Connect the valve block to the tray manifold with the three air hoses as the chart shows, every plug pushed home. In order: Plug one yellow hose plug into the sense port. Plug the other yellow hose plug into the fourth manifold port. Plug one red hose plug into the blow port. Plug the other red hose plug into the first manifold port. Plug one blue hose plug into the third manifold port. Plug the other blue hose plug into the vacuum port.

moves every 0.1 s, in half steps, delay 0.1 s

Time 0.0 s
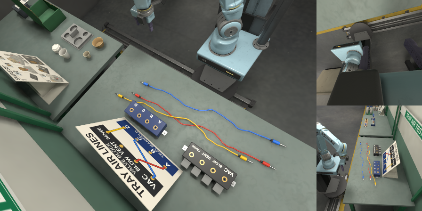C568 R465651399500600500421500561072e542582423

hold
B500505500
B500518500
B500531500
B500536500
B500531500
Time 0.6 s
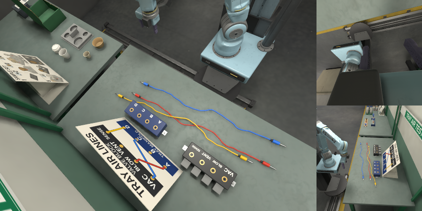C568 R472651394500600500421500561072e547582419

B500516500
hold
hold
hold
hold
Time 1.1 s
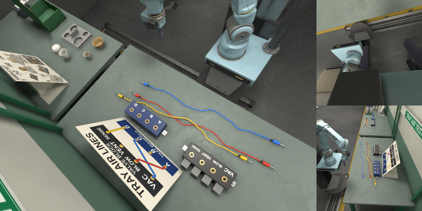C568 R477651390500600500421500561072e554582414

hold
hold
R507506487500504497460
R518512472500508494500
R532522447502516490500
R544530428502522487500
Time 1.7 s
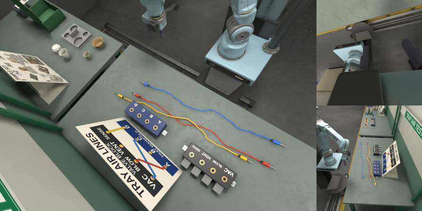C568 R479652387503600500423502564062e553582413

R549534415503524486500
R552534412503526483500
R553536411503528483500
R553536411503528483500
R553534414502526484500
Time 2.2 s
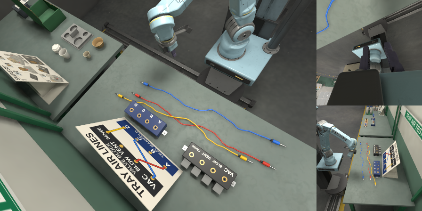C568 R492662364517599501441509580032e549584407

R553536411500526483500
R553536411502526482500
R552536409503526483500
R553534411502526484500
R553534408500528483500
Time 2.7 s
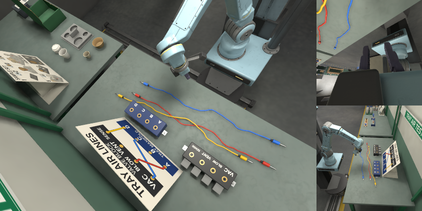C568 R507672340532595498465514593032e541588396

R552534409500528483500
R550534411502526484500
R552534409502526484500
R552534409500526483500e477532450
R552534409500528483500
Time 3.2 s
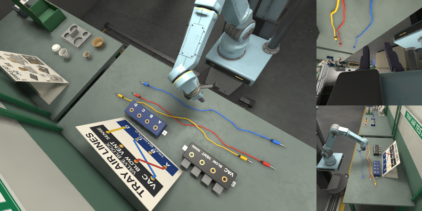C568 R522681315544589491492514599032e535595382

R549532409502528484500
R550532408502528484500
R550534408500526483500
R550534408500526483500
R550534408502528484500
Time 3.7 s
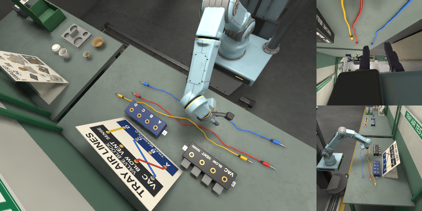C568 R537691290554582480519511598032e532605366

R548534408502528484500
R548532408500528483500
R546532412500526483500
R542530419500524486500
R531522437500518489500
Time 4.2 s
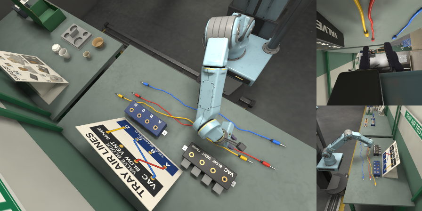C568 R551700265559574468544503590032e534618350

R518512461500512494500
R506504480
R500502494497502500500
hold
hold
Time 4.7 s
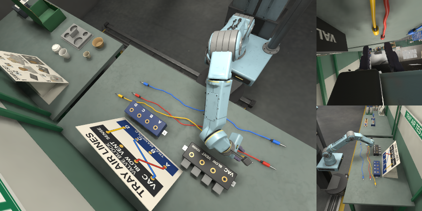C568 R556704256560571463553500585032e537624343

R500500500500500500500
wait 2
R510506499500498500486
R520512498500494500500
R527520496500494500500
R524524496500494500500
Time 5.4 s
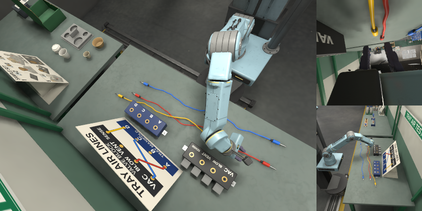C568 R558705256561571463552500586032e537624343

R516526499
R507524499
R504522499
R504522499
R501518499
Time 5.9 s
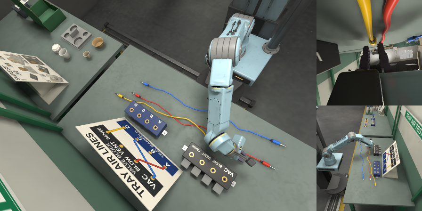C568 R562712255562571465549500587018e537628340

R500510500
R500504500
hold
R500502500500500500482
hold
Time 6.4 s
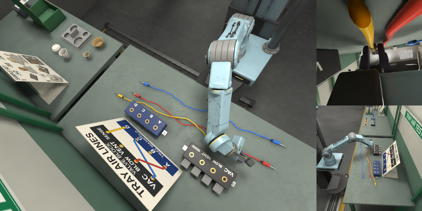C568 R562715255562571465549500587018e537630339

R500500500
hold
hold
hold
hold
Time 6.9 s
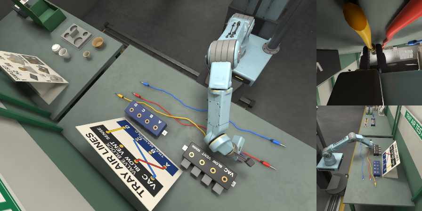C568 R562715255562571465549500587014e537630339

hold
R500492500501498501500
R500482500501496507500
R496468501501494513500
R490456504501490518500
R479454507502486523500
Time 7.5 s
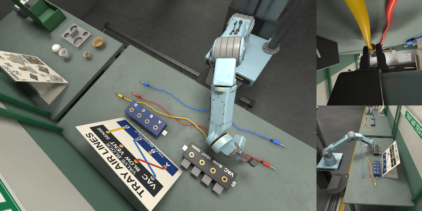C568 R562710255558575468546503589014e540627340

R472456508504484527500
R464462509502482528500
R463462510502482531500
R462462509502482531500
R462466509502482531500
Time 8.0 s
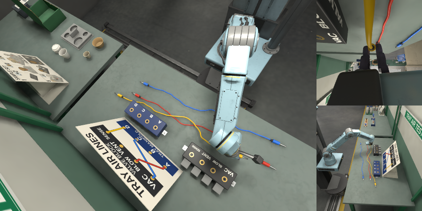C568 R553698257541589477529511595014e547619342

R457474510502482531500
R453480512502482531500
R450486511503482530500
R447490511503482530500
R446492513502480531500
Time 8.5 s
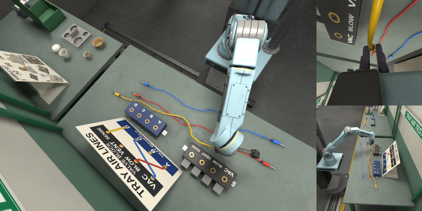C568 R540692260517597485508514599014e552616343

R445490511502480531500
R447490511502482531500
R447490511502484531500
R447490511502482531500
R447490509502482531500
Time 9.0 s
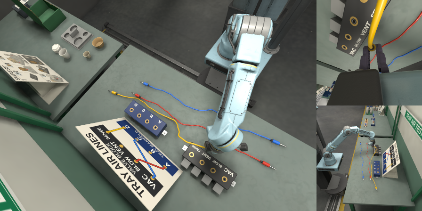C568 R525689263491599487485511598014e554614344

R449494504502482531500
R452500499502482531500
R455508493501484530500
R462510489501484527500
R473508489502488520500
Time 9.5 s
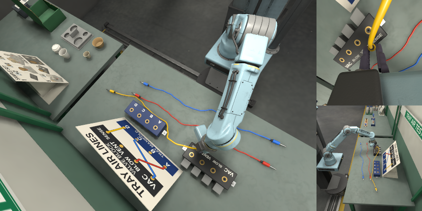C568 R512689263466593485467503594014e557614344

R482504492501494513500
R492502497
R497502500500498503500
hold
R500500500500500500500
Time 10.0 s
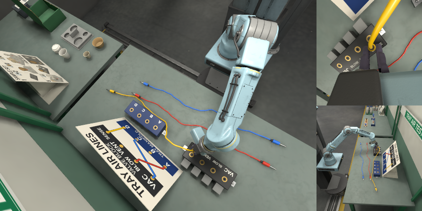C568 R509690262459590484461499592014e558615342

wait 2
R499500499497500506500e501498501
R496502496495500513500e513498499
R495502491491500522500
R492504488489500529500
R492504488488502531500
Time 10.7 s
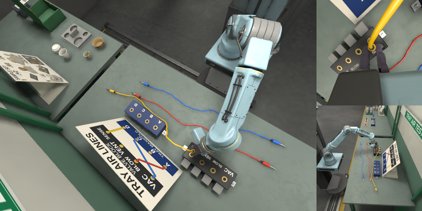C568 R508690261451585480462500592014e561615342

R490504490488502528500
R496506493491500520500
R499510496497500511500
R499516499498500504500
R499516501
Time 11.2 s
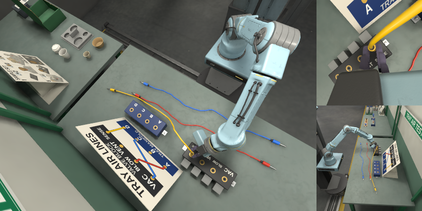C568 R506692259435571474462499592014e572618338

R500514500
R500512500
R500506500
hold
hold
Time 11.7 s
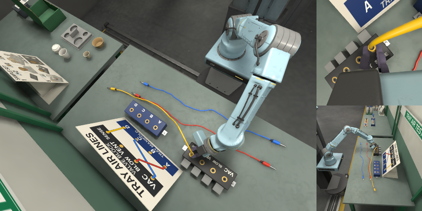C568 R506695259434571473462500592014e573619336

R500510500
R500518500
R500528500
R500532500
R500532500501500499500
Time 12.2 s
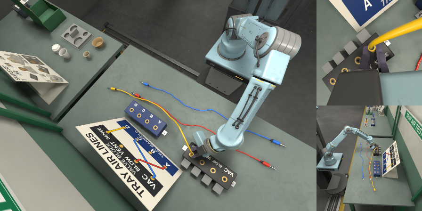C568 R506697259434570473462500592014e573621335

R499536499
R500526500
R500516500
R500508500
R500500500
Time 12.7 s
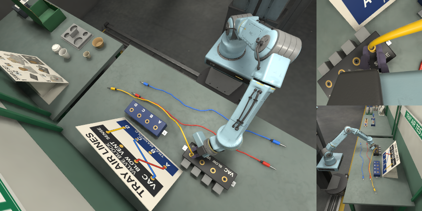C568 R506700259434570473462499592014e574622334

R500498500
R500496500
hold
hold
R500496500500500500514
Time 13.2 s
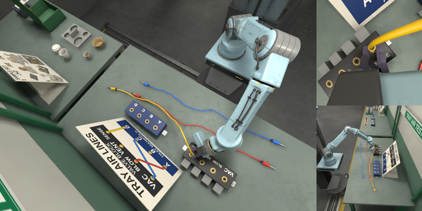C568 R506700259434571474462499592014e573622335

hold
hold
hold
R500502500
R501502499
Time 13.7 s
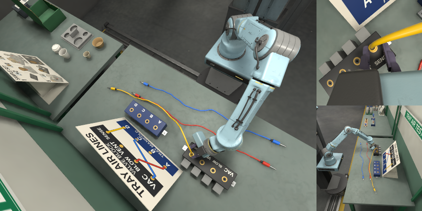C568 R506699259435571473462499592028e573622335

R506498497
R517488500506494500500
R522474506511490500504
R522452515514486500500
R516432520517482500500
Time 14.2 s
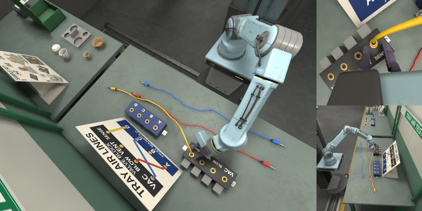C568 R510695259436572474457494590030e574620336

R499418525520482500500
R482414528520482500500
R467426532520482500500
R458442537520480500500
R449466545523478501500
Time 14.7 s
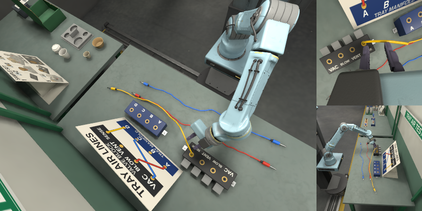C568 R506675267439576477442478579032e568607348

R443486554525476501500
R439498555527476502500
R438502556527476502500
R439502558525476501500
R439500558525476501500
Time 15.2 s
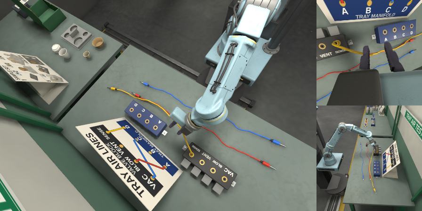C568 R490672282443581483427461556032e557601357

R438500556527474502500
R438500556527474502500
R439500558527476499500
R436500558527476499500
R438502556527474502500
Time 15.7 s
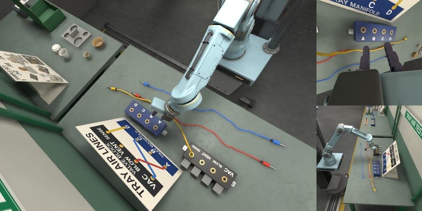C568 R473672297446584490417450526032e546600364

R438502559527474502500
R438500559527476502500
R438500556527476502500
R438500556527474502500
R438500556525474501500
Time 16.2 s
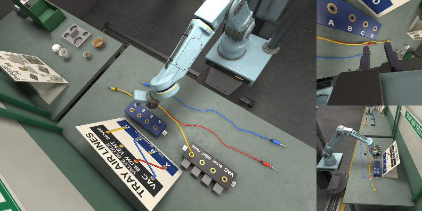C568 R455672313446584499416446491032e537601370

R436500558525476501500
R436500558527476502500
R438498556527476502500
R438500556525476501500
R438500556525474501500
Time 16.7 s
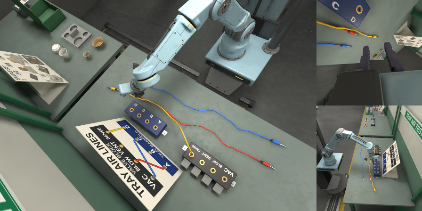C568 R438672329445583508422452459032e527603374

R439504555527474502500
R442516552527476502500
R445530550527476502500e461522515
R451546544527476502500
R454558541527474502500
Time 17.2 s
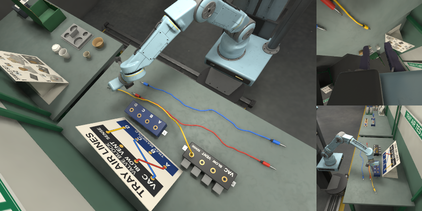C568 R422677344441580515436466431032e517608379

R455564537527474502500
R455564540525476501500
R457564539525476501500
R457564539527476502500
R458560537527476502500
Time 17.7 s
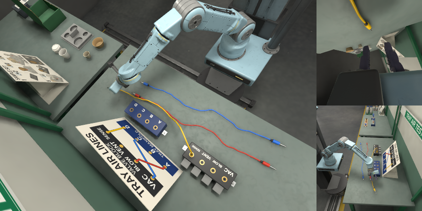C568 R409694354437575520455486412032e508617379

R464550532521478502500
R473536523514484500500
R484524512510490502500
R494510506504496502500
hold
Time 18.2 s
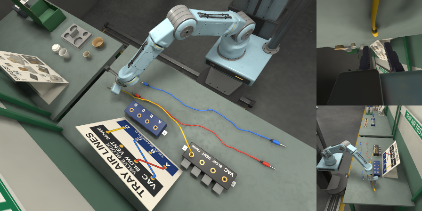C568 R402705361433571521470500405032e501625378

hold
hold
hold
R490510498500498500496
R480524497
R476536498501496499500
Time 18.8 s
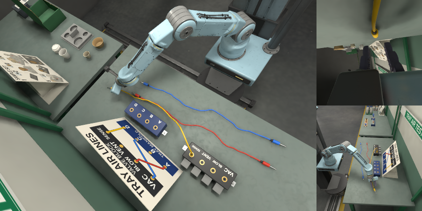C568 R400708361433571521470500404028e499628378

R477536497
R483528497500498500500
R492520497
R497510500
hold
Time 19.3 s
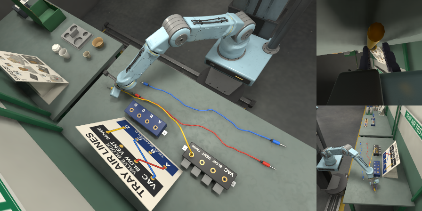C568 R397714360433571520472500404028e496634377

hold
R500498500500500500472
hold
hold
hold
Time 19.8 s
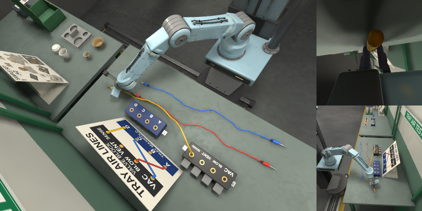C568 R396714360433571520472500404016e495635377

hold
hold
hold
hold
R501492499497502500500
R501482499494506497500
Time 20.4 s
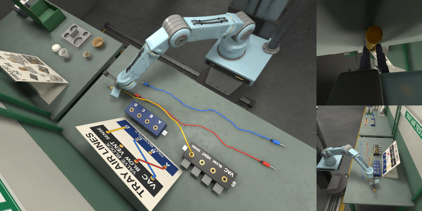C568 R396714360433571520472500404014e495635377

R504468499490510493500
R509460495485514490500
R516456490480520488500
R520460486479524487500
R524466482479524484500
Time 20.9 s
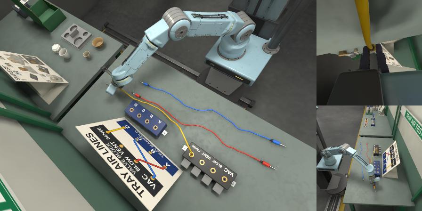C568 R399705358441579519459491409014e496630382

R525466479478524485500
R525466479478524485500
R526468481478524485500
R527472479478524485500
R530474477478524485500
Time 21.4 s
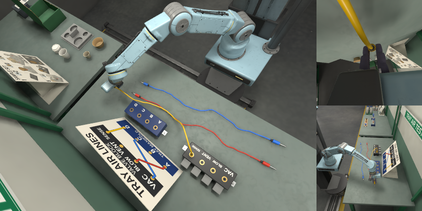C568 R406696353456589513437480425014e497627384

R530480474476524484500
R533488474478524485500
R535492473478524485500
R535492470479524484500
R533492471478524485500
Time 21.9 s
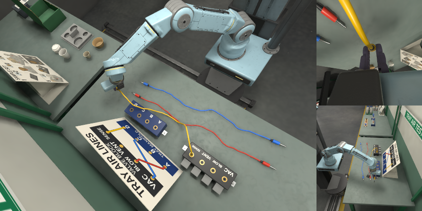C568 R415692346471596502419477446014e498624386

R535492470476524484500
R536490471476524484500
R535492470478524485500
R535490470478524485500
R533490471478524485500
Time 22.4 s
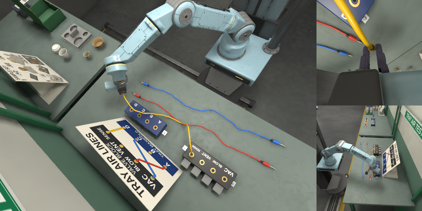C568 R425689337484598486406480472014e500621388

R532492470478524485500
R531494468478524485500
R519496468478524485500
R512502466478524485500
R504508466479522487500
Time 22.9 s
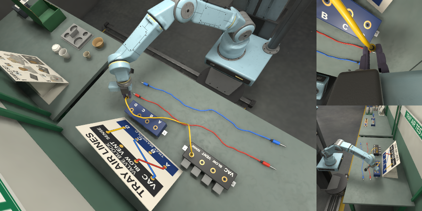C568 R432688329492595468400491498014e501618390

R499508467480520488500
R496508476485516490500
R498506486490510493500
R499502493
hold
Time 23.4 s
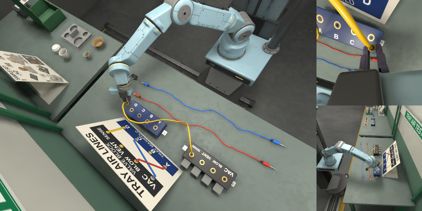C568 R432690322495590457401501513014e499621391

hold
hold
hold
R500502497493500501500
R500502494486500502500
R500504492477500505500
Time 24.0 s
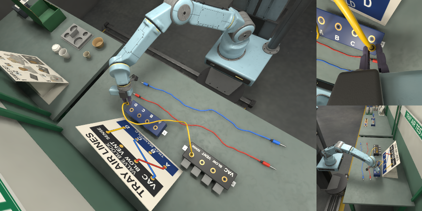C568 R432690322494589454401501513014e498621391

R502506487470500506500
R500506486469500505500
R500506489470500503500
R500510492479500504500
R500512497489500503500
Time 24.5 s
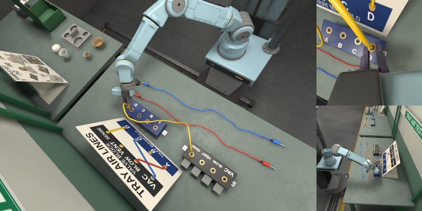C568 R432692318491574433401500513014e494623402

R502516496
R500518500
R500514500
R500510500
R500506500
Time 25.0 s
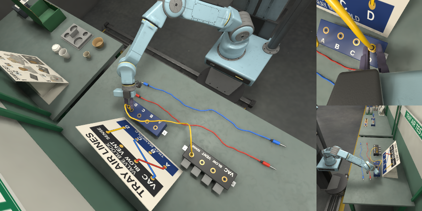C568 R432696318490571431401499513014e492626405

hold
hold
hold
R500510500
R500518500
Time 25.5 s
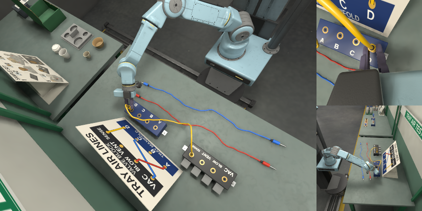C568 R432696318490571431401499513014e492626405

R500526500
R499530499
R499530499
R499536499
hold
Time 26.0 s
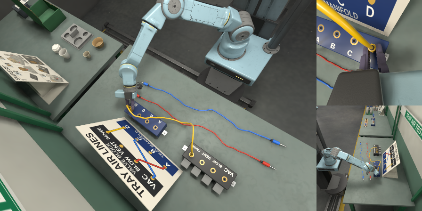C568 R432700318490571430401499513014e490628406

hold
R499506499
R500498500
R500496500
hold
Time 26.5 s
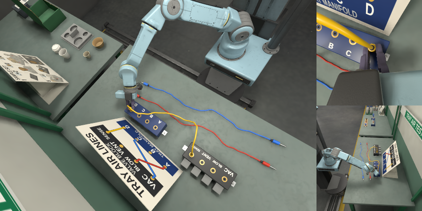C568 R432701318491571430401500513014e490629406

hold
hold
hold
hold
hold
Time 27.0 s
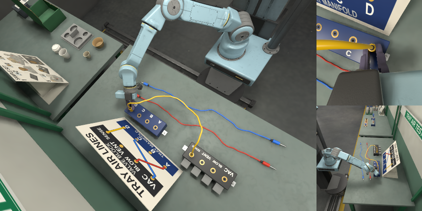C568 R432701318491571431401500513014e490629405

hold
hold
hold
hold
hold
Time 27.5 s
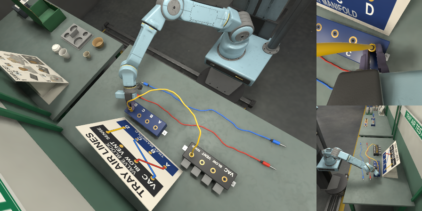C568 R432701318491572431401500513014e490629405

R500496500500500500514
hold
hold
hold
hold
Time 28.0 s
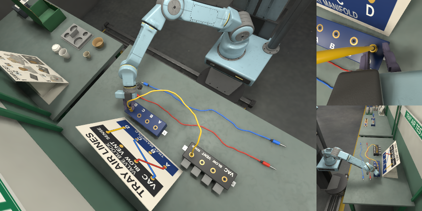C568 R432700318491572431401500513028e490628405

R501502501
R504500504500502500500
R508490512502504496500
R515480524504506493504
R530472540506512489500
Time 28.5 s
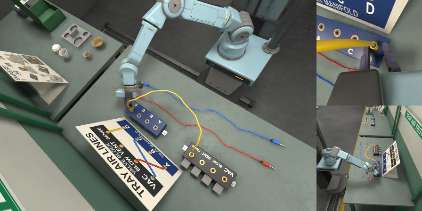C568 R433699320491572432401501515029e491627406

R547472552507514485500
R567480555507514485500
R582492554507512485500
R593496555506512486500
R595498553506512486500
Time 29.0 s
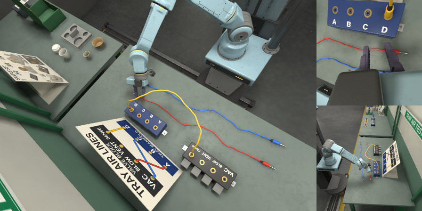C568 R450694334492577437405513528032e503611413

R599502546507512485500
R600502532507512485500
R602502508509514483500
R604504490509516480500
R607506476510516479500
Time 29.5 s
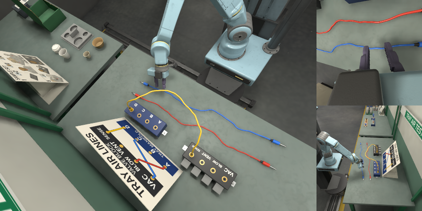C568 R477693342495582444412524542032e519597418

R605506472510518479500
R606506466510518479500
R603506463510520479500
R593504453510520476500
R588502444512522475500
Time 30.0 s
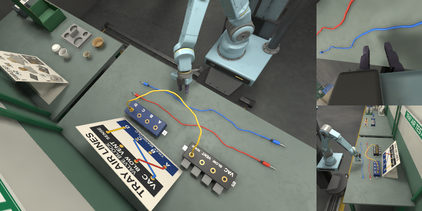C568 R506695333503588452428535560032e534590406

R584502437513522473500
R582502433513524473500
R578502431511524473500
R581502431512524472500
R581502431512524472500
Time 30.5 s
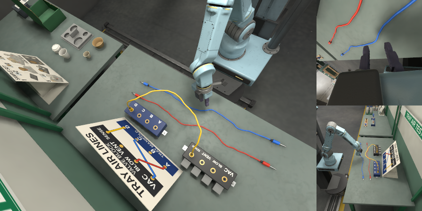C568 R529696316515590460453542578032e543589389

R581502431513524473500
R575502431513524473500
R568504432512524472500
R560508429512526472500
R551510429512524475500
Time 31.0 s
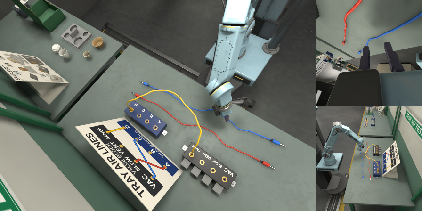C568 R549697297530589466484539591032e548594374

R546512429511524473500
R543512429512524472500
R540510429512524472500
R541510427511524473500
R541512430511524473500
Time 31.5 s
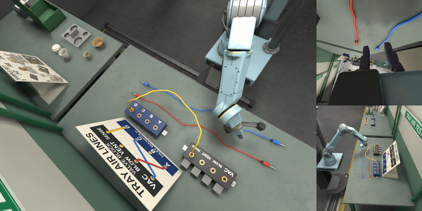C568 R562700277544584468515528595032e549603358

R541512430512524475500e498544452
R541510427512526472500e500548450
R541510427512524472500
R540510432511524473500
R534510440509522478500
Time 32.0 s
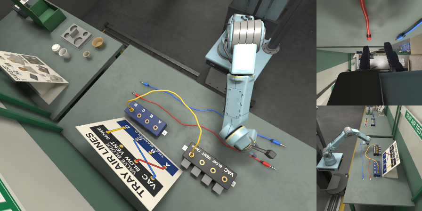C568 R573703258556575467541509591032e551616343

R524506455506516483500
R513502473504508490500
R506500489502504496500
hold
R500500500
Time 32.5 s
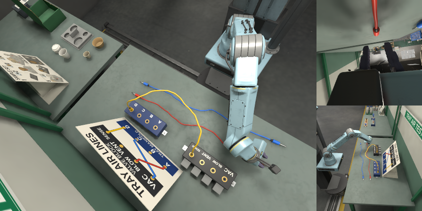C568 R578705249561571464551500586032e553624337

hold
hold
R506506500500500500496
R513516499
R521528496
R524534496500502500500
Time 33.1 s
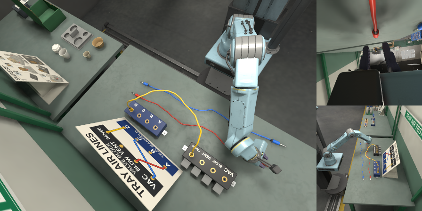C568 R580707249561571464551500586028e553624336

R521534499
R514528500
R508520500
R506514500
hold
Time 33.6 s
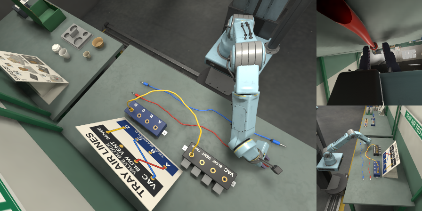C568 R585715249560571463552500585028e554628333

hold
R500500500500500500472
hold
hold
hold
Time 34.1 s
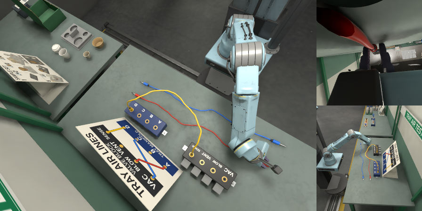C568 R585715249560571463552500585016e554629333

R500500500
hold
hold
hold
R500492500500498503500
R499480501500496506500
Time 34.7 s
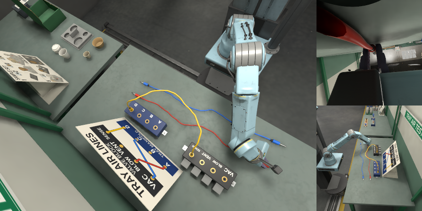C568 R585715249560571463552500585014e554629333

R496466501501494513500
R489458503501490518500
R480454502502484523500
R470456501504482527500
R466458499503482530500
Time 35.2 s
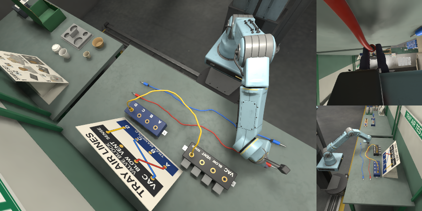C568 R582706249553578469544506590014e560623335

R463460502502482531500
R460460502502482531500
R460462502502482531500
R456472500502482531500
R452480499503482530500
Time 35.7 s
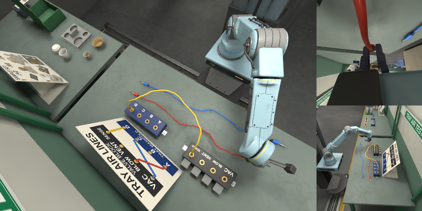C568 R572695249533592478524514596014e566620337

R449486499503482530500
R448490500503480533500
R448492500503480533500
R446492499502482531500
R445490497502482531500
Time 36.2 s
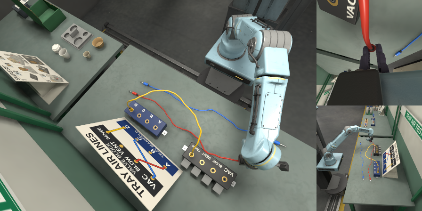C568 R558690249509598485502515599014e568621335

R446488499502482531500
R446490499503482530500
R448492497503482530500
R449496496502480531500
R452500493502480531500
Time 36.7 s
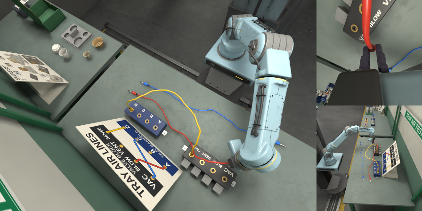C568 R543687248483598487480510598014e570623334

R454504489501482530500
R459510486501484527500
R472508491502488520500
R483506494501492513500
hold
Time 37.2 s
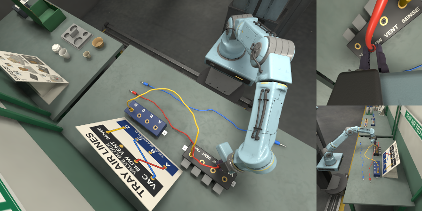C568 R532689246462591484463501593014e571626332

hold
R500500500
hold
hold
R497502497498500507500
R494502494495500515500
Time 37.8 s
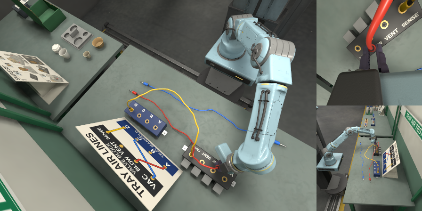C568 R531689245459590483462500592014e572626332

R492504491491502522500
R489506488488502528500
R488506487488500531500
R490506487489500529500
R495508491492500521500
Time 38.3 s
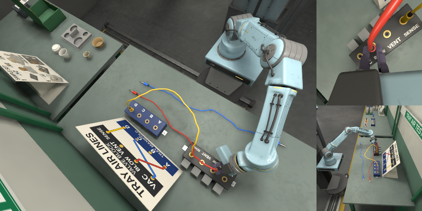C568 R528690242440576475462500592014e580628331

R497512497496500510500
R497516500498500504500
R499518501
R501516499
R499516499
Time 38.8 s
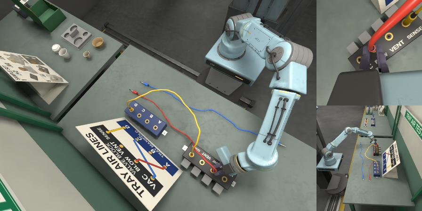C568 R528694242434570473462499592014e585631329

hold
hold
hold
R500510500
R499518499
R499528499
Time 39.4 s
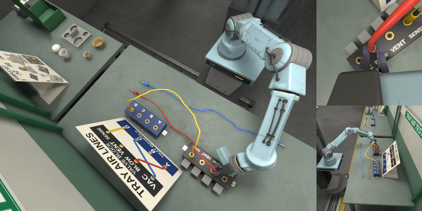C568 R528695242434570473462500592014e585632329

R499532499
R499532499
R499538499
hold
hold
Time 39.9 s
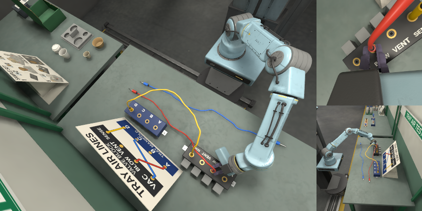C568 R528700242433570473462499592014e586634328

R499508499
R499500499
R499498499
hold
hold
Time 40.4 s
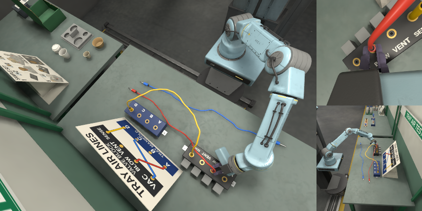C568 R528700242434570473462499592014e586634328

R500498500500500500514
hold
hold
hold
hold
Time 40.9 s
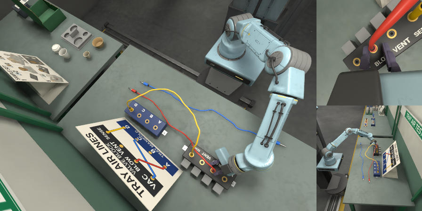C568 R528700242434570473462499592028e586634328

R501500499
R507494499503498500500
R518486499506494500500
R529476513511490500504
R536472535518484502500
R531474562520480503500
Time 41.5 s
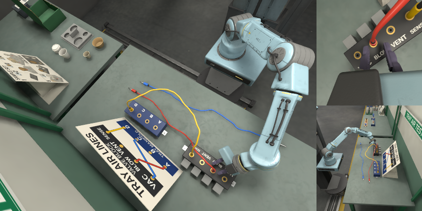C568 R532696243435572474456493590032e587631329

R523486583520480503500
R516494598521482502500
R514500605521482502500
R513500606521482502500
R510500606521482502500
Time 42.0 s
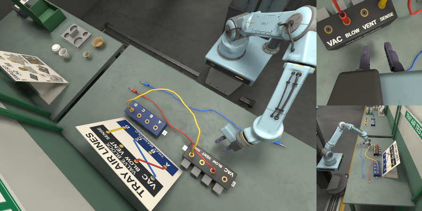C568 R538693268438575476441476577032e593613344

R500502602521480502500
R489502596523480503500
R472502590525478503500
R457502585527476502500
R448504579527476502500
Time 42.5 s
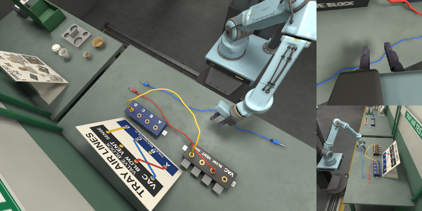C568 R534693295441578480428459556032e592599359

R448504579528476504500
R448502579528476504500
R447502578527476502500
R447502578527474502500
R447502578527474505500
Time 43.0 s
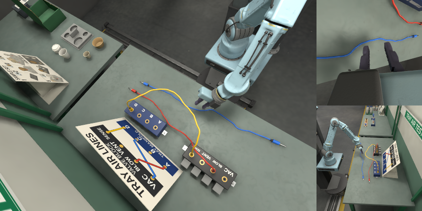C568 R520694317443581487419447525032e582592368

R446502576527476505500
R444502575527476502500
R439500569527476502500
R432500562527476505500
R428500555527476505500
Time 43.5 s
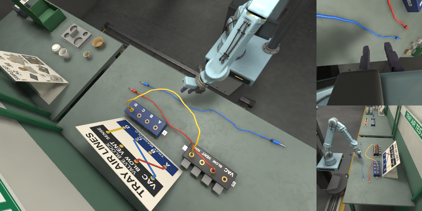C568 R504694337442581494419442491032e573589374

R425500549527474502500
R421498550527474502500
R424498548527476505500
R422498546527476505500
R422498546527476502500
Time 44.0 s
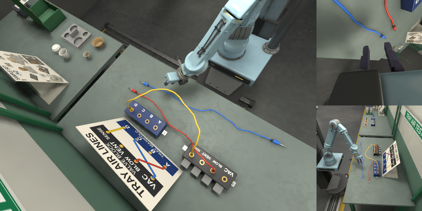C568 R483694351440580501427446457032e562590374

R421498550528474504500
R422498549527474505500
R425502538527476505500
R427506525527476502500
R431512505527474502500
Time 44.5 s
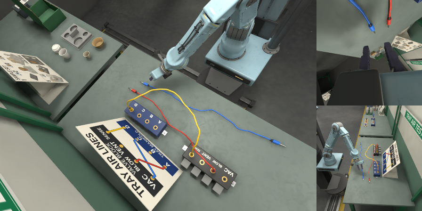C568 R462695363437577508442460429032e549594372

R434518488527474505500
R437524474527474505500
R438524473527474502500
R438524476525476503500
R443522475525478503500
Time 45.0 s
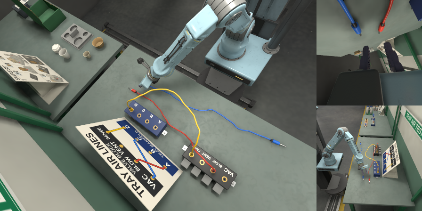C568 R444701359433573511463480409032e536604366

R454518475521480502500
R468512486513486502500
R483508491507492502500
R492502494
hold
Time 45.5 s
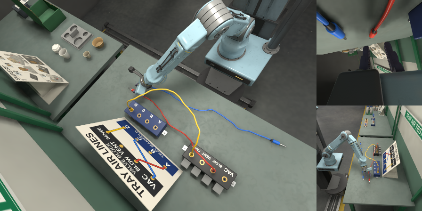C568 R434705354430571512476493403032e528612361

hold
hold
hold
R493510501500498500496
R484524504
R479534504
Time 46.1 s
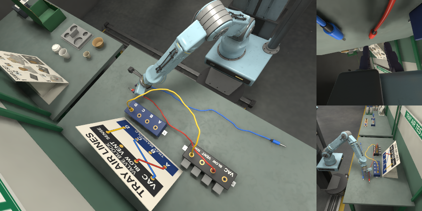C568 R433706354430571511477493403029e527612361

R480536502500498500500
R486530500
R493520498
R497508500
hold
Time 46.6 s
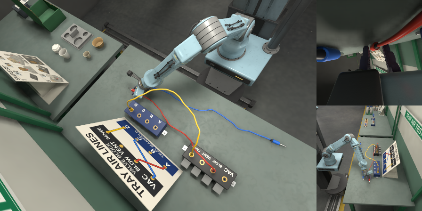C568 R429714355430571511478493403028e524621354

hold
R500500500500500500472
hold
hold
hold
hold
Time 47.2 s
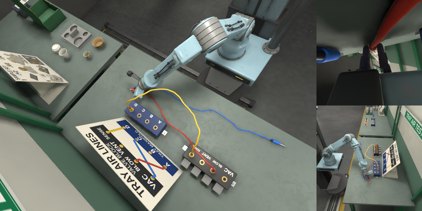C568 R429714355430571511478493403016e524621354

hold
hold
hold
R501492504499502499500
R503482506496506498500
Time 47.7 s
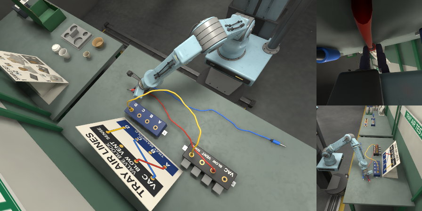C568 R429714355430571511478493403015e524621354

R508468509490512496500
R517460506487516493500
R525460503485520490500
R531472492480522488500
R534480484479524487500
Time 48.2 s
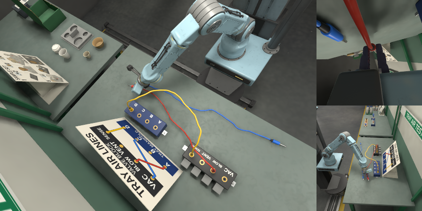C568 R433706356435575512465485407015e522610369

R537482481479526487500
R537486481479526487500
R537488481478526488500
R537486481476526487500
R537486478478526485500
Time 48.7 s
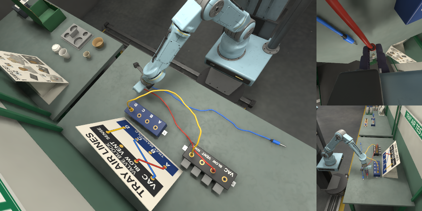C568 R443701351447584510442473423015e524604377

R537486478478526485500
R536486477478526488500
R535488475478526488500
R533490471479526487500
R533490468478526485500
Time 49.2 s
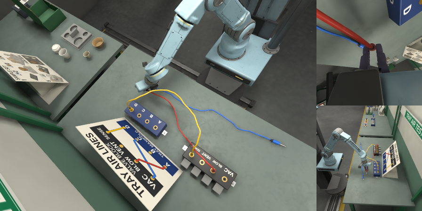C568 R453697345460592503422467447015e526600382

R532490467478526488500
R531492468478526488500
R531492465478526485500
R531490465478526485500
R531492465478526488500
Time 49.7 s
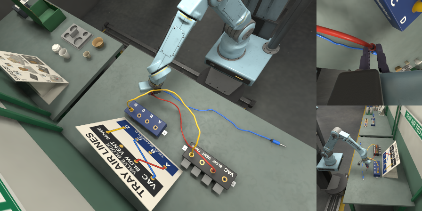C568 R462695336471595492408470476015e527598384

R528492463478526488500
R524490458479524487500
R514488448478526485500
R507488438478526488500
R499488429478526488500
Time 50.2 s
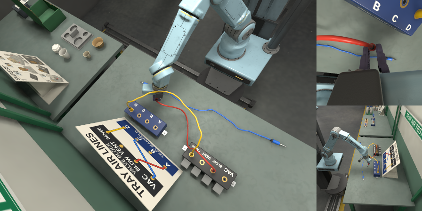C568 R468692325479595478402480505015e528598385

R496486426478526488500
R492490430479524487500
R492492433480522488500
R487498440483518491500
R487502452489514494500
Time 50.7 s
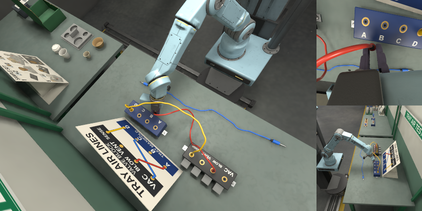C568 R467689305483592464405495531015e524603378

R488504467493508496500
R492502480496504498500
R495500491
hold
hold
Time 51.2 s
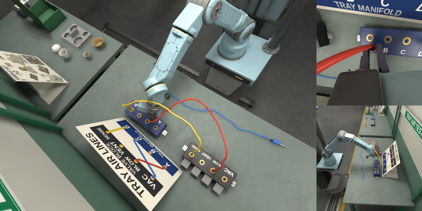C568 R464690297483590460407500538015e521608374

hold
hold
hold
hold
hold
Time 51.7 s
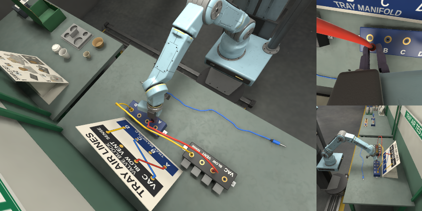C568 R464690297483590460407500538015e521608374

hold
hold
hold
hold
hold
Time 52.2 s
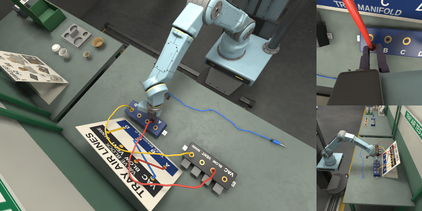C568 R464690297483590460407500538015e521608374

hold
hold
hold
R502502496494500503500
R500502492486502505500
R500500489477502508500
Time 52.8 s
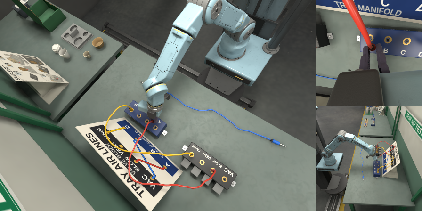C568 R465690297483589458407500538015e521607374

R499500484471500511500
R499500484469500513500
R500502486471500513500
R502506490480500508500
R500510494489500503500
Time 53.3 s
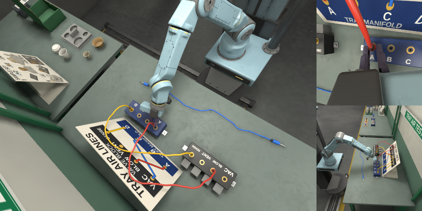C568 R465691293474574438408500539015e515607383

R500514497
R500516500
R500516500
R500516500500500500500
R499508499
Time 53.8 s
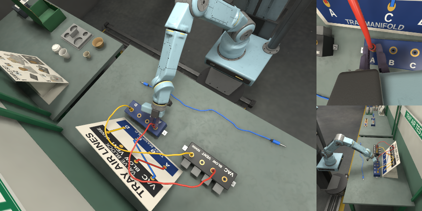C568 R465694293473571434408501539015e511610384

hold
hold
R500510500
R500518500
R500526500
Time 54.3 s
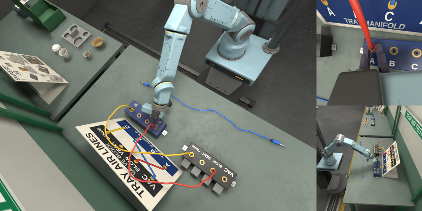C568 R465695292473570434408500539015e511611384

R500532500
R500534500
R499538499
R500532497
R500518497
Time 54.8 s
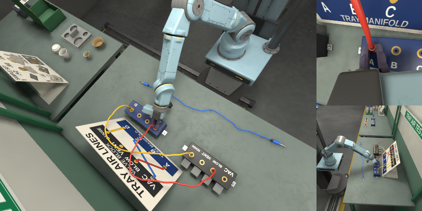C568 R465700293472569433408500538015e508613384

R500506497
R499498499
R500496497
hold
hold
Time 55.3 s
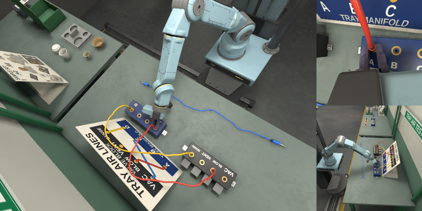C568 R465700293473570434408500539015e509613384

R501496499500500500513
hold
hold
R499500501
hold
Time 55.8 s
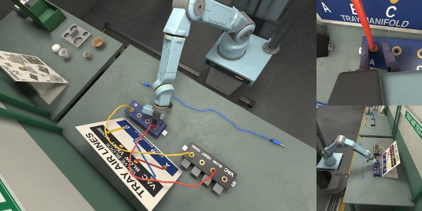C568 R465699292473570434408500539028e509613383

R503502500
R507498504503498500500
R512488513506496500500
R515476527510494504505
R515468541517488506500
R509466547524484508500
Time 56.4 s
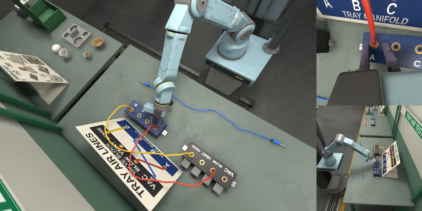C568 R467697296473573437407497536031e512609385

R499472551528482509500
R496478551528480509500
R490482551528480509500
R489484549529480511500
R490490548531480509500
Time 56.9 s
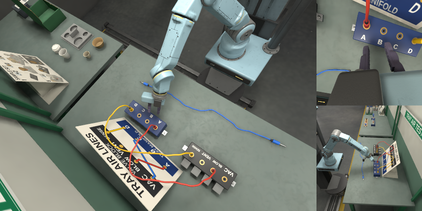C568 R467689309477584452403483517033e521601388

R492496546531478509500
R492502544529480511500
R490504542529480511500
R492506541529480511500
R489506541529480511500
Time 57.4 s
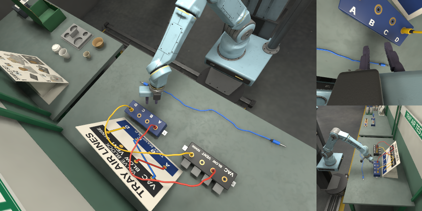C568 R464688322476593472404472491033e525598387

R490506542531480509500
R490506542531480509500
R490506542529480511500
R489506541529480511500
R489506541529480511500
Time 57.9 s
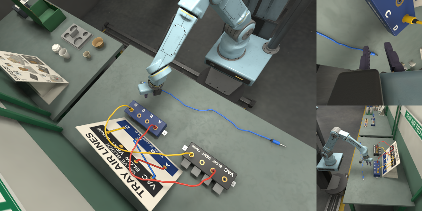C568 R462690333470595493412469464033e528598385

R491508539529480511500
R490508542529480511500
R489514541529480511500
R490520542531480509500
R489526541531480509500
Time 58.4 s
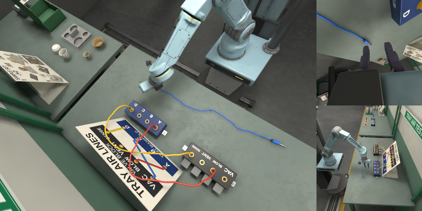C568 R459692345460591513424474440033e530598382

R489528541529480511500
R489530541529480511500
R489528538529480511500
R489530538529480511500
R491528537527480511500
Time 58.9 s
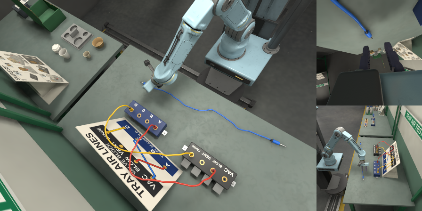C568 R456700356448580528439488421033e531601375

R492522530521484508500
R494514520515490505500
R495508513510494504500
hold
hold
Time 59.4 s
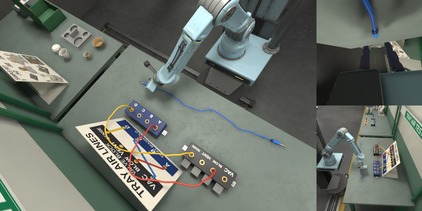C568 R454705363439571534451499413033e531604369

hold
hold
hold
R489512503501500499495
R479524504
R473534504
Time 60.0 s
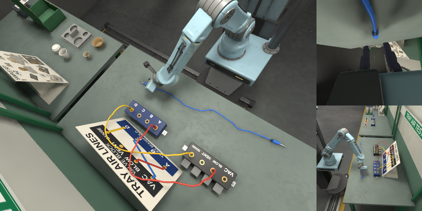C568 R452707363439571535451500413028e530605368

R474536502
R483530502
R492520500
hold
R499502499
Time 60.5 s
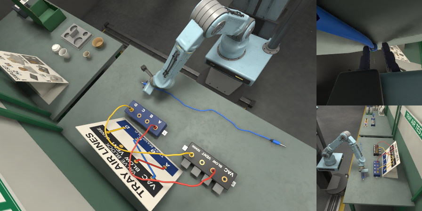C568 R447714364439571535451500413028e524612364

hold
R500502500500500500472
hold
hold
hold
R500500500
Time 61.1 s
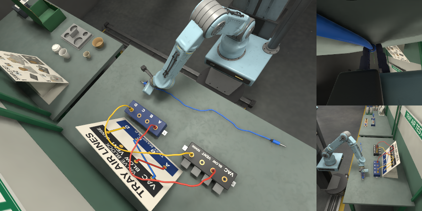C568 R447714364439571535451500413015e524612364

hold
hold
hold
R500492500497502500500
R500480500494506497500
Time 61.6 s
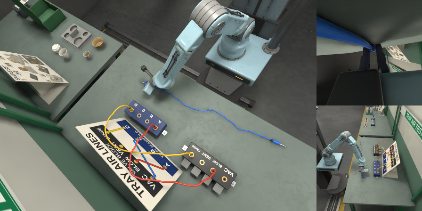C568 R447714364439571535451500413014e524612364

R502466496487512495500
R502458493483516494500
R500458486480522494500
R501462477476524492500
R501466472475524491500
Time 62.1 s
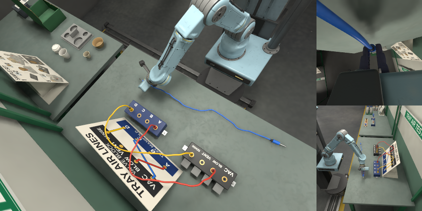C568 R447705361447579532438490422014e525606372

R499468473475524491500
R499468470473526492500
R501468472473526492500
R499470470475526491500
R499476467475524491500
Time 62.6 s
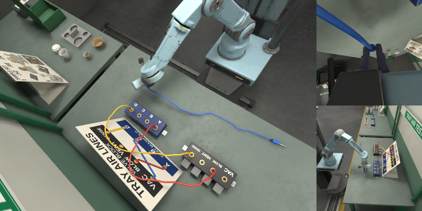C568 R448696353461589523420479443014e523603380

R499482465476524492500
R497486462475526494500
R497492459473526492500
R498494460475526491500
R498492458475526491500
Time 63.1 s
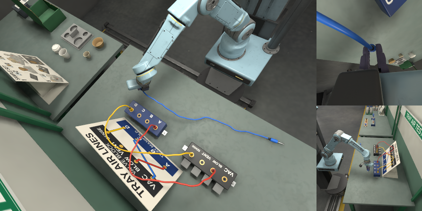C568 R447692343472595509408475470014e520604382

R498492458473524492500
R498490458473524492500
R497490459473526492500
R497492459475526491500
R497492459475526491500
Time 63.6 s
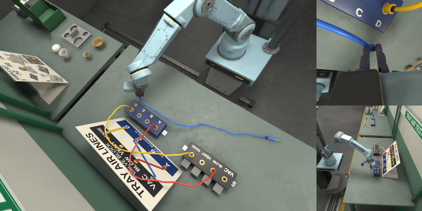C568 R446689331479597491402479499014e517606383

R495490457473526492500
R495492457473524492500
R491498462473524492500
R491504464476526492500
R488506467476524492500
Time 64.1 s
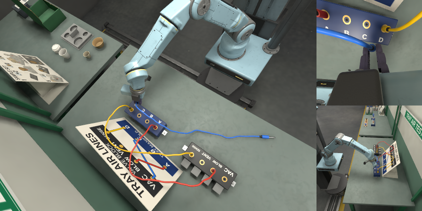C568 R445688320482594472404490527014e513609383

R488508467478522494500
R489508477483518494500
R495504486489510497500
R497502494494504500500
hold
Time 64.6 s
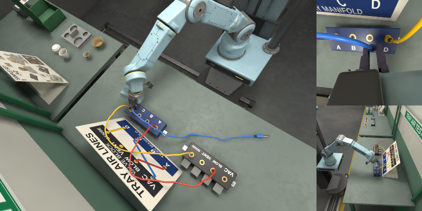C568 R443690314482590461410500543014e510612383

hold
hold
hold
R500502497493500501500
R500502494486500505500
R500502489477500511500
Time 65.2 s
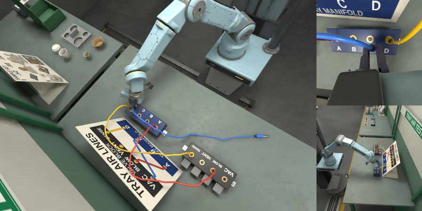C568 R442690313481589458410501543014e510612384

R500504486471500513500
R500504486469500513500
R500504486470500512500
R502508490479500509500
R500512494487500507500
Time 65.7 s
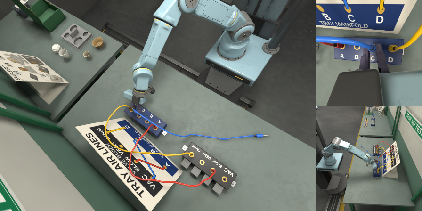C568 R443692310471572437410501543014e505613395

R500514497
R500516500
R500514500
R500512500
R500508500
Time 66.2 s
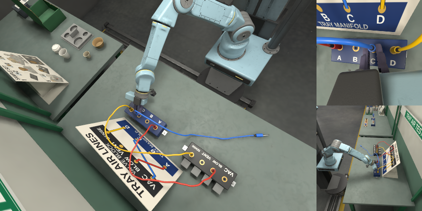C568 R443695309470569434410501543014e501616398

hold
hold
hold
R500510500
R500518500
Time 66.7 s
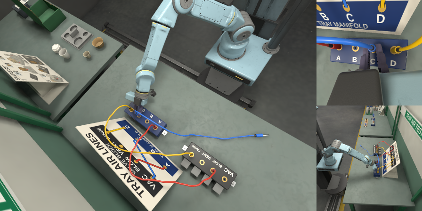C568 R443696309470569434410501543014e500616398

R500526500
R500530500
R501530501
R500536500
hold
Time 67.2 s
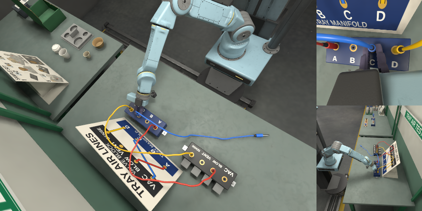C568 R443700309469568434410500543014e498619399

hold
R501506501
R501498501
R501496501
hold
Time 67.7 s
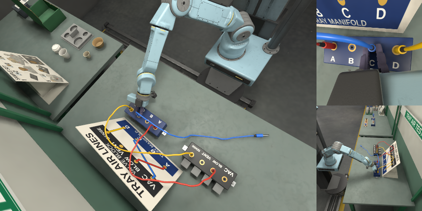C568 R443701309469569434410501543014e498619398

hold
R501496501500500500514
hold
hold
hold
hold
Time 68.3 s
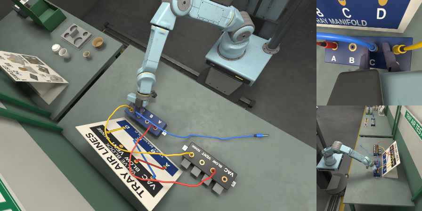C568 R443700309470569435410501543028e498619398

R501500499
R507494504500502497500
R515484516503504494500
R529474522506508489504
R549466517510510482500
R571466505515512478500
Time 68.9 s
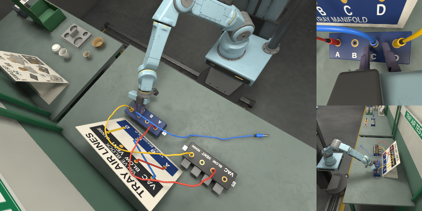C568 R446697312471572437411504546029e503614398

R588470488516514476500
R598476476516516474500
R601478470516516474500
R601482470516516474500
R600488471518516472500
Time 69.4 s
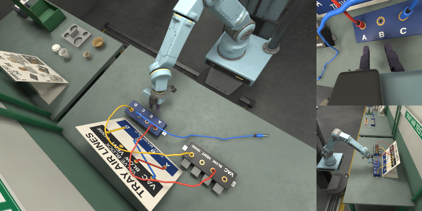C568 R470689309481585451421516559032e525600385

R597496471519516471500
R595502473518516472500
R593506473518518472500
R593506473518518469500
R594508471518516469500
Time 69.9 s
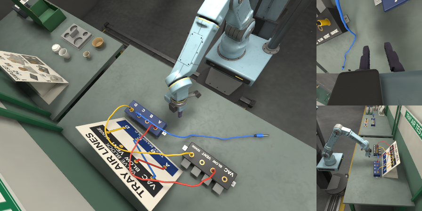C568 R496688302498595467437524574032e540597374

R594506474519516471500
R593506475519516471500
R593506473518518469500
R590506473516518471500
R593506473516516471500
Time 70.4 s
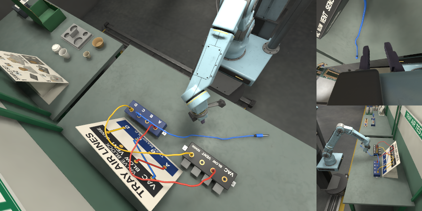C568 R522690295520596483458525587032e546599366

R594510474516516471500
R591516474516516471500
R593522473518516469500
R591528471518518469500
R591530471518518472500
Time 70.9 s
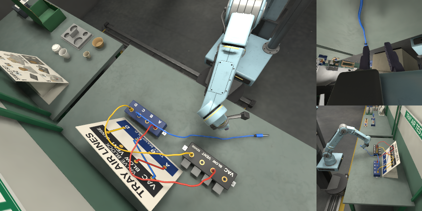C568 R547693287544589493479518596032e549604357

R590530473516516474500
R591530471516516471500
R586528474515516472500
R570524478513514476500
R548516484509510483500
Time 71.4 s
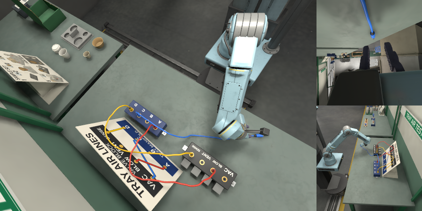C568 R572702280565576497499505600032e551613346

R527508491504506490500
hold
hold
hold
R500500500
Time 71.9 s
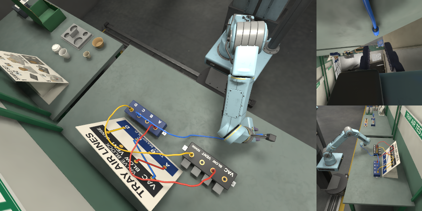C568 R579704277571570497504500600032e552616343

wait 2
R506508503500498500496
R513518505500496500500
R521528508499494501500
R525536509500494503500
R522536509501496501500
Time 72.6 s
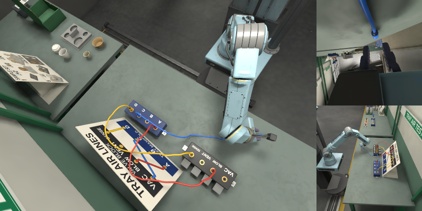C568 R582708279571571499501501600028e553618341

R517530506
R507520504
R503514503
R501508501
hold
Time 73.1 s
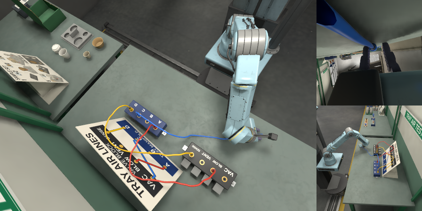C568 R585715280570571500500500600028e554621339

R501502501500500500472
hold
R501502499
hold
hold
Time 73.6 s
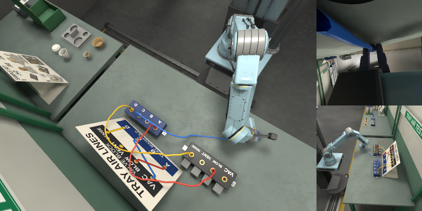C568 R586715281571571501499500600015e554621339

hold
hold
hold
R501492499497498503500
R499480499497498506500
R493464496498496513500
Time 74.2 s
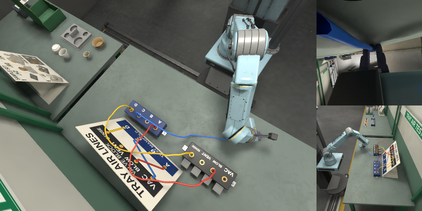C568 R586714280570571500499500600014e554620339

R486452488497494520500
R479448478494494528500
R471448470493492534500
R467450462495490535500
R464452459493490537500
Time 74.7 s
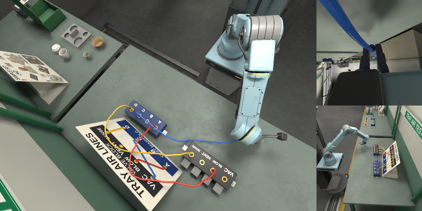C568 R581702276554584501493504600014e562613343

R459460457492492535500
R456468451492492535500
R452478446493490537500
R449484444492490538500
R449488444492492535500
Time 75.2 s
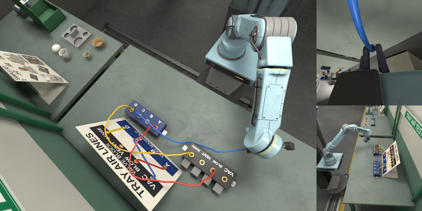C568 R569692263523597498481506598015e570615340

R448490442492492535500
R449490441493490537500
R449490441492490538500
R448492445491490537500
R446496452492490535500
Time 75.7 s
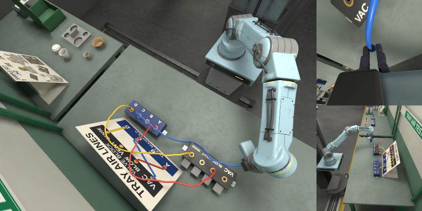C568 R556688247489599492471505595015e574627331

R450504462493490534500
R455510471494492531500
R465510481495494524500
R476508490495496515500
R489504497
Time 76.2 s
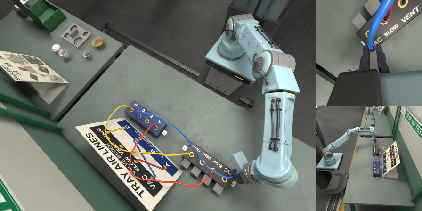C568 R543689237462591484462500592015e575636326

R497502500500500503500
hold
hold
hold
R500500500
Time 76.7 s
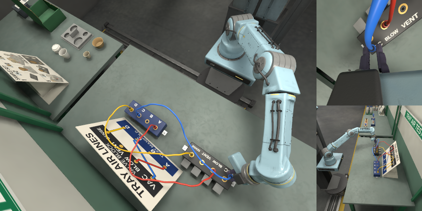C568 R542689237459590483461500592015e576636326

hold
hold
hold
R497502497497500506500
R494502494494500514500
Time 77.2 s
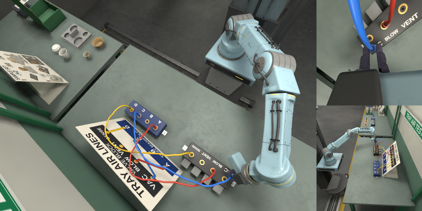C568 R542689237459590483461500592015e576636326

R493504493491500522500
R490504490488500528500
R490504487488500531500
R492506488489500529500
R493510493492500521500
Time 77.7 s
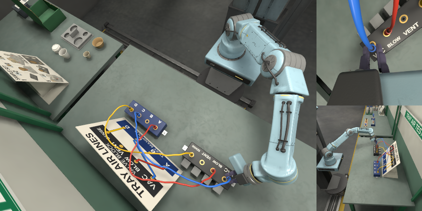C568 R540690234442578475461500592014e584636326

R496510496496500510500
R499514499498500504500
R500518500
R500516500
R500510500
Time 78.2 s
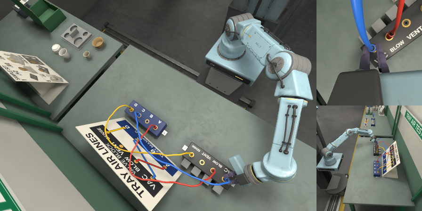C568 R539694233434570472461499592014e588639325

R500506500
hold
hold
hold
R500510500
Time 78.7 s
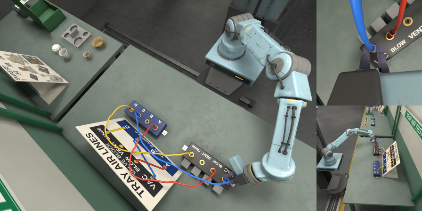C568 R539695233434570472461499592014e588639325

R500518500
R500526500
R500532500
R500532500
R499536499
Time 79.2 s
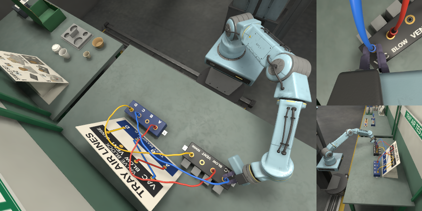C568 R539697233434569472461500592014e589640325

R499538499
R500520500
R500508500
R500498500
hold
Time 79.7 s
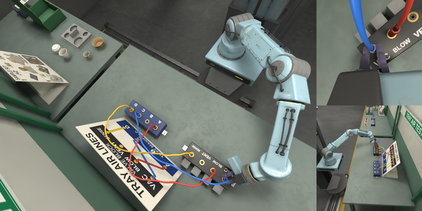C568 R539700233434569472461499592014e589642324

R500496500
hold
hold
hold
R500496500500500500514
hold
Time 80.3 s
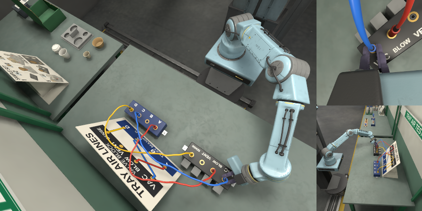C568 R538700233434570473461499592014e589641324

R501498501
hold
hold
R500502500
R503502497
R510494499
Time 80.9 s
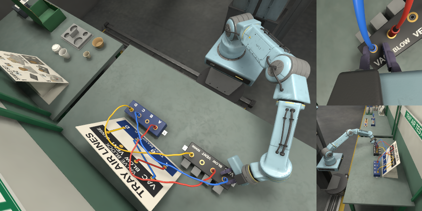C568 R539699233434570472461499592029e589641324

R518482502
R532464508
R541450514
R546436520
R546428520
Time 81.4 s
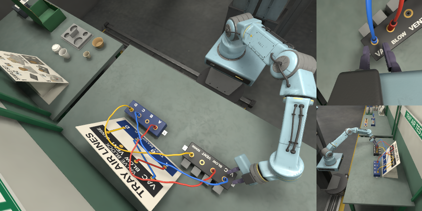C568 R545692234434570472461499592029e592637327

R545428518
R538436517
R528452512
R517472506
R507488502
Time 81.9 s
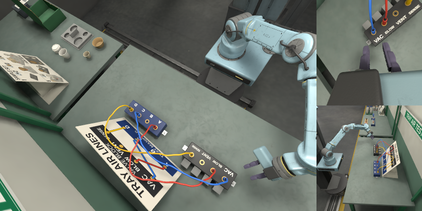C568 R556674239434570472461500592029e598627334

hold
hold
hold
hold
hold
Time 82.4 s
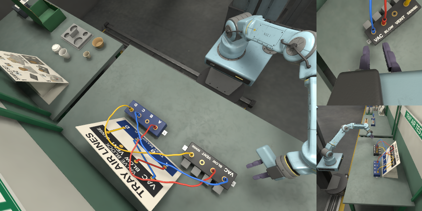C568 R557673239434570473461499592029e599626334

hold
hold
hold
hold
hold
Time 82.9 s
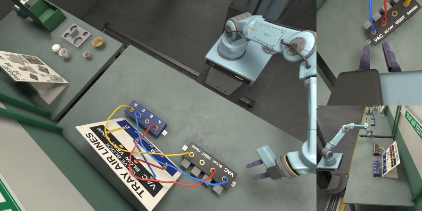C568 R557673239434570473461499592029e599627334

done
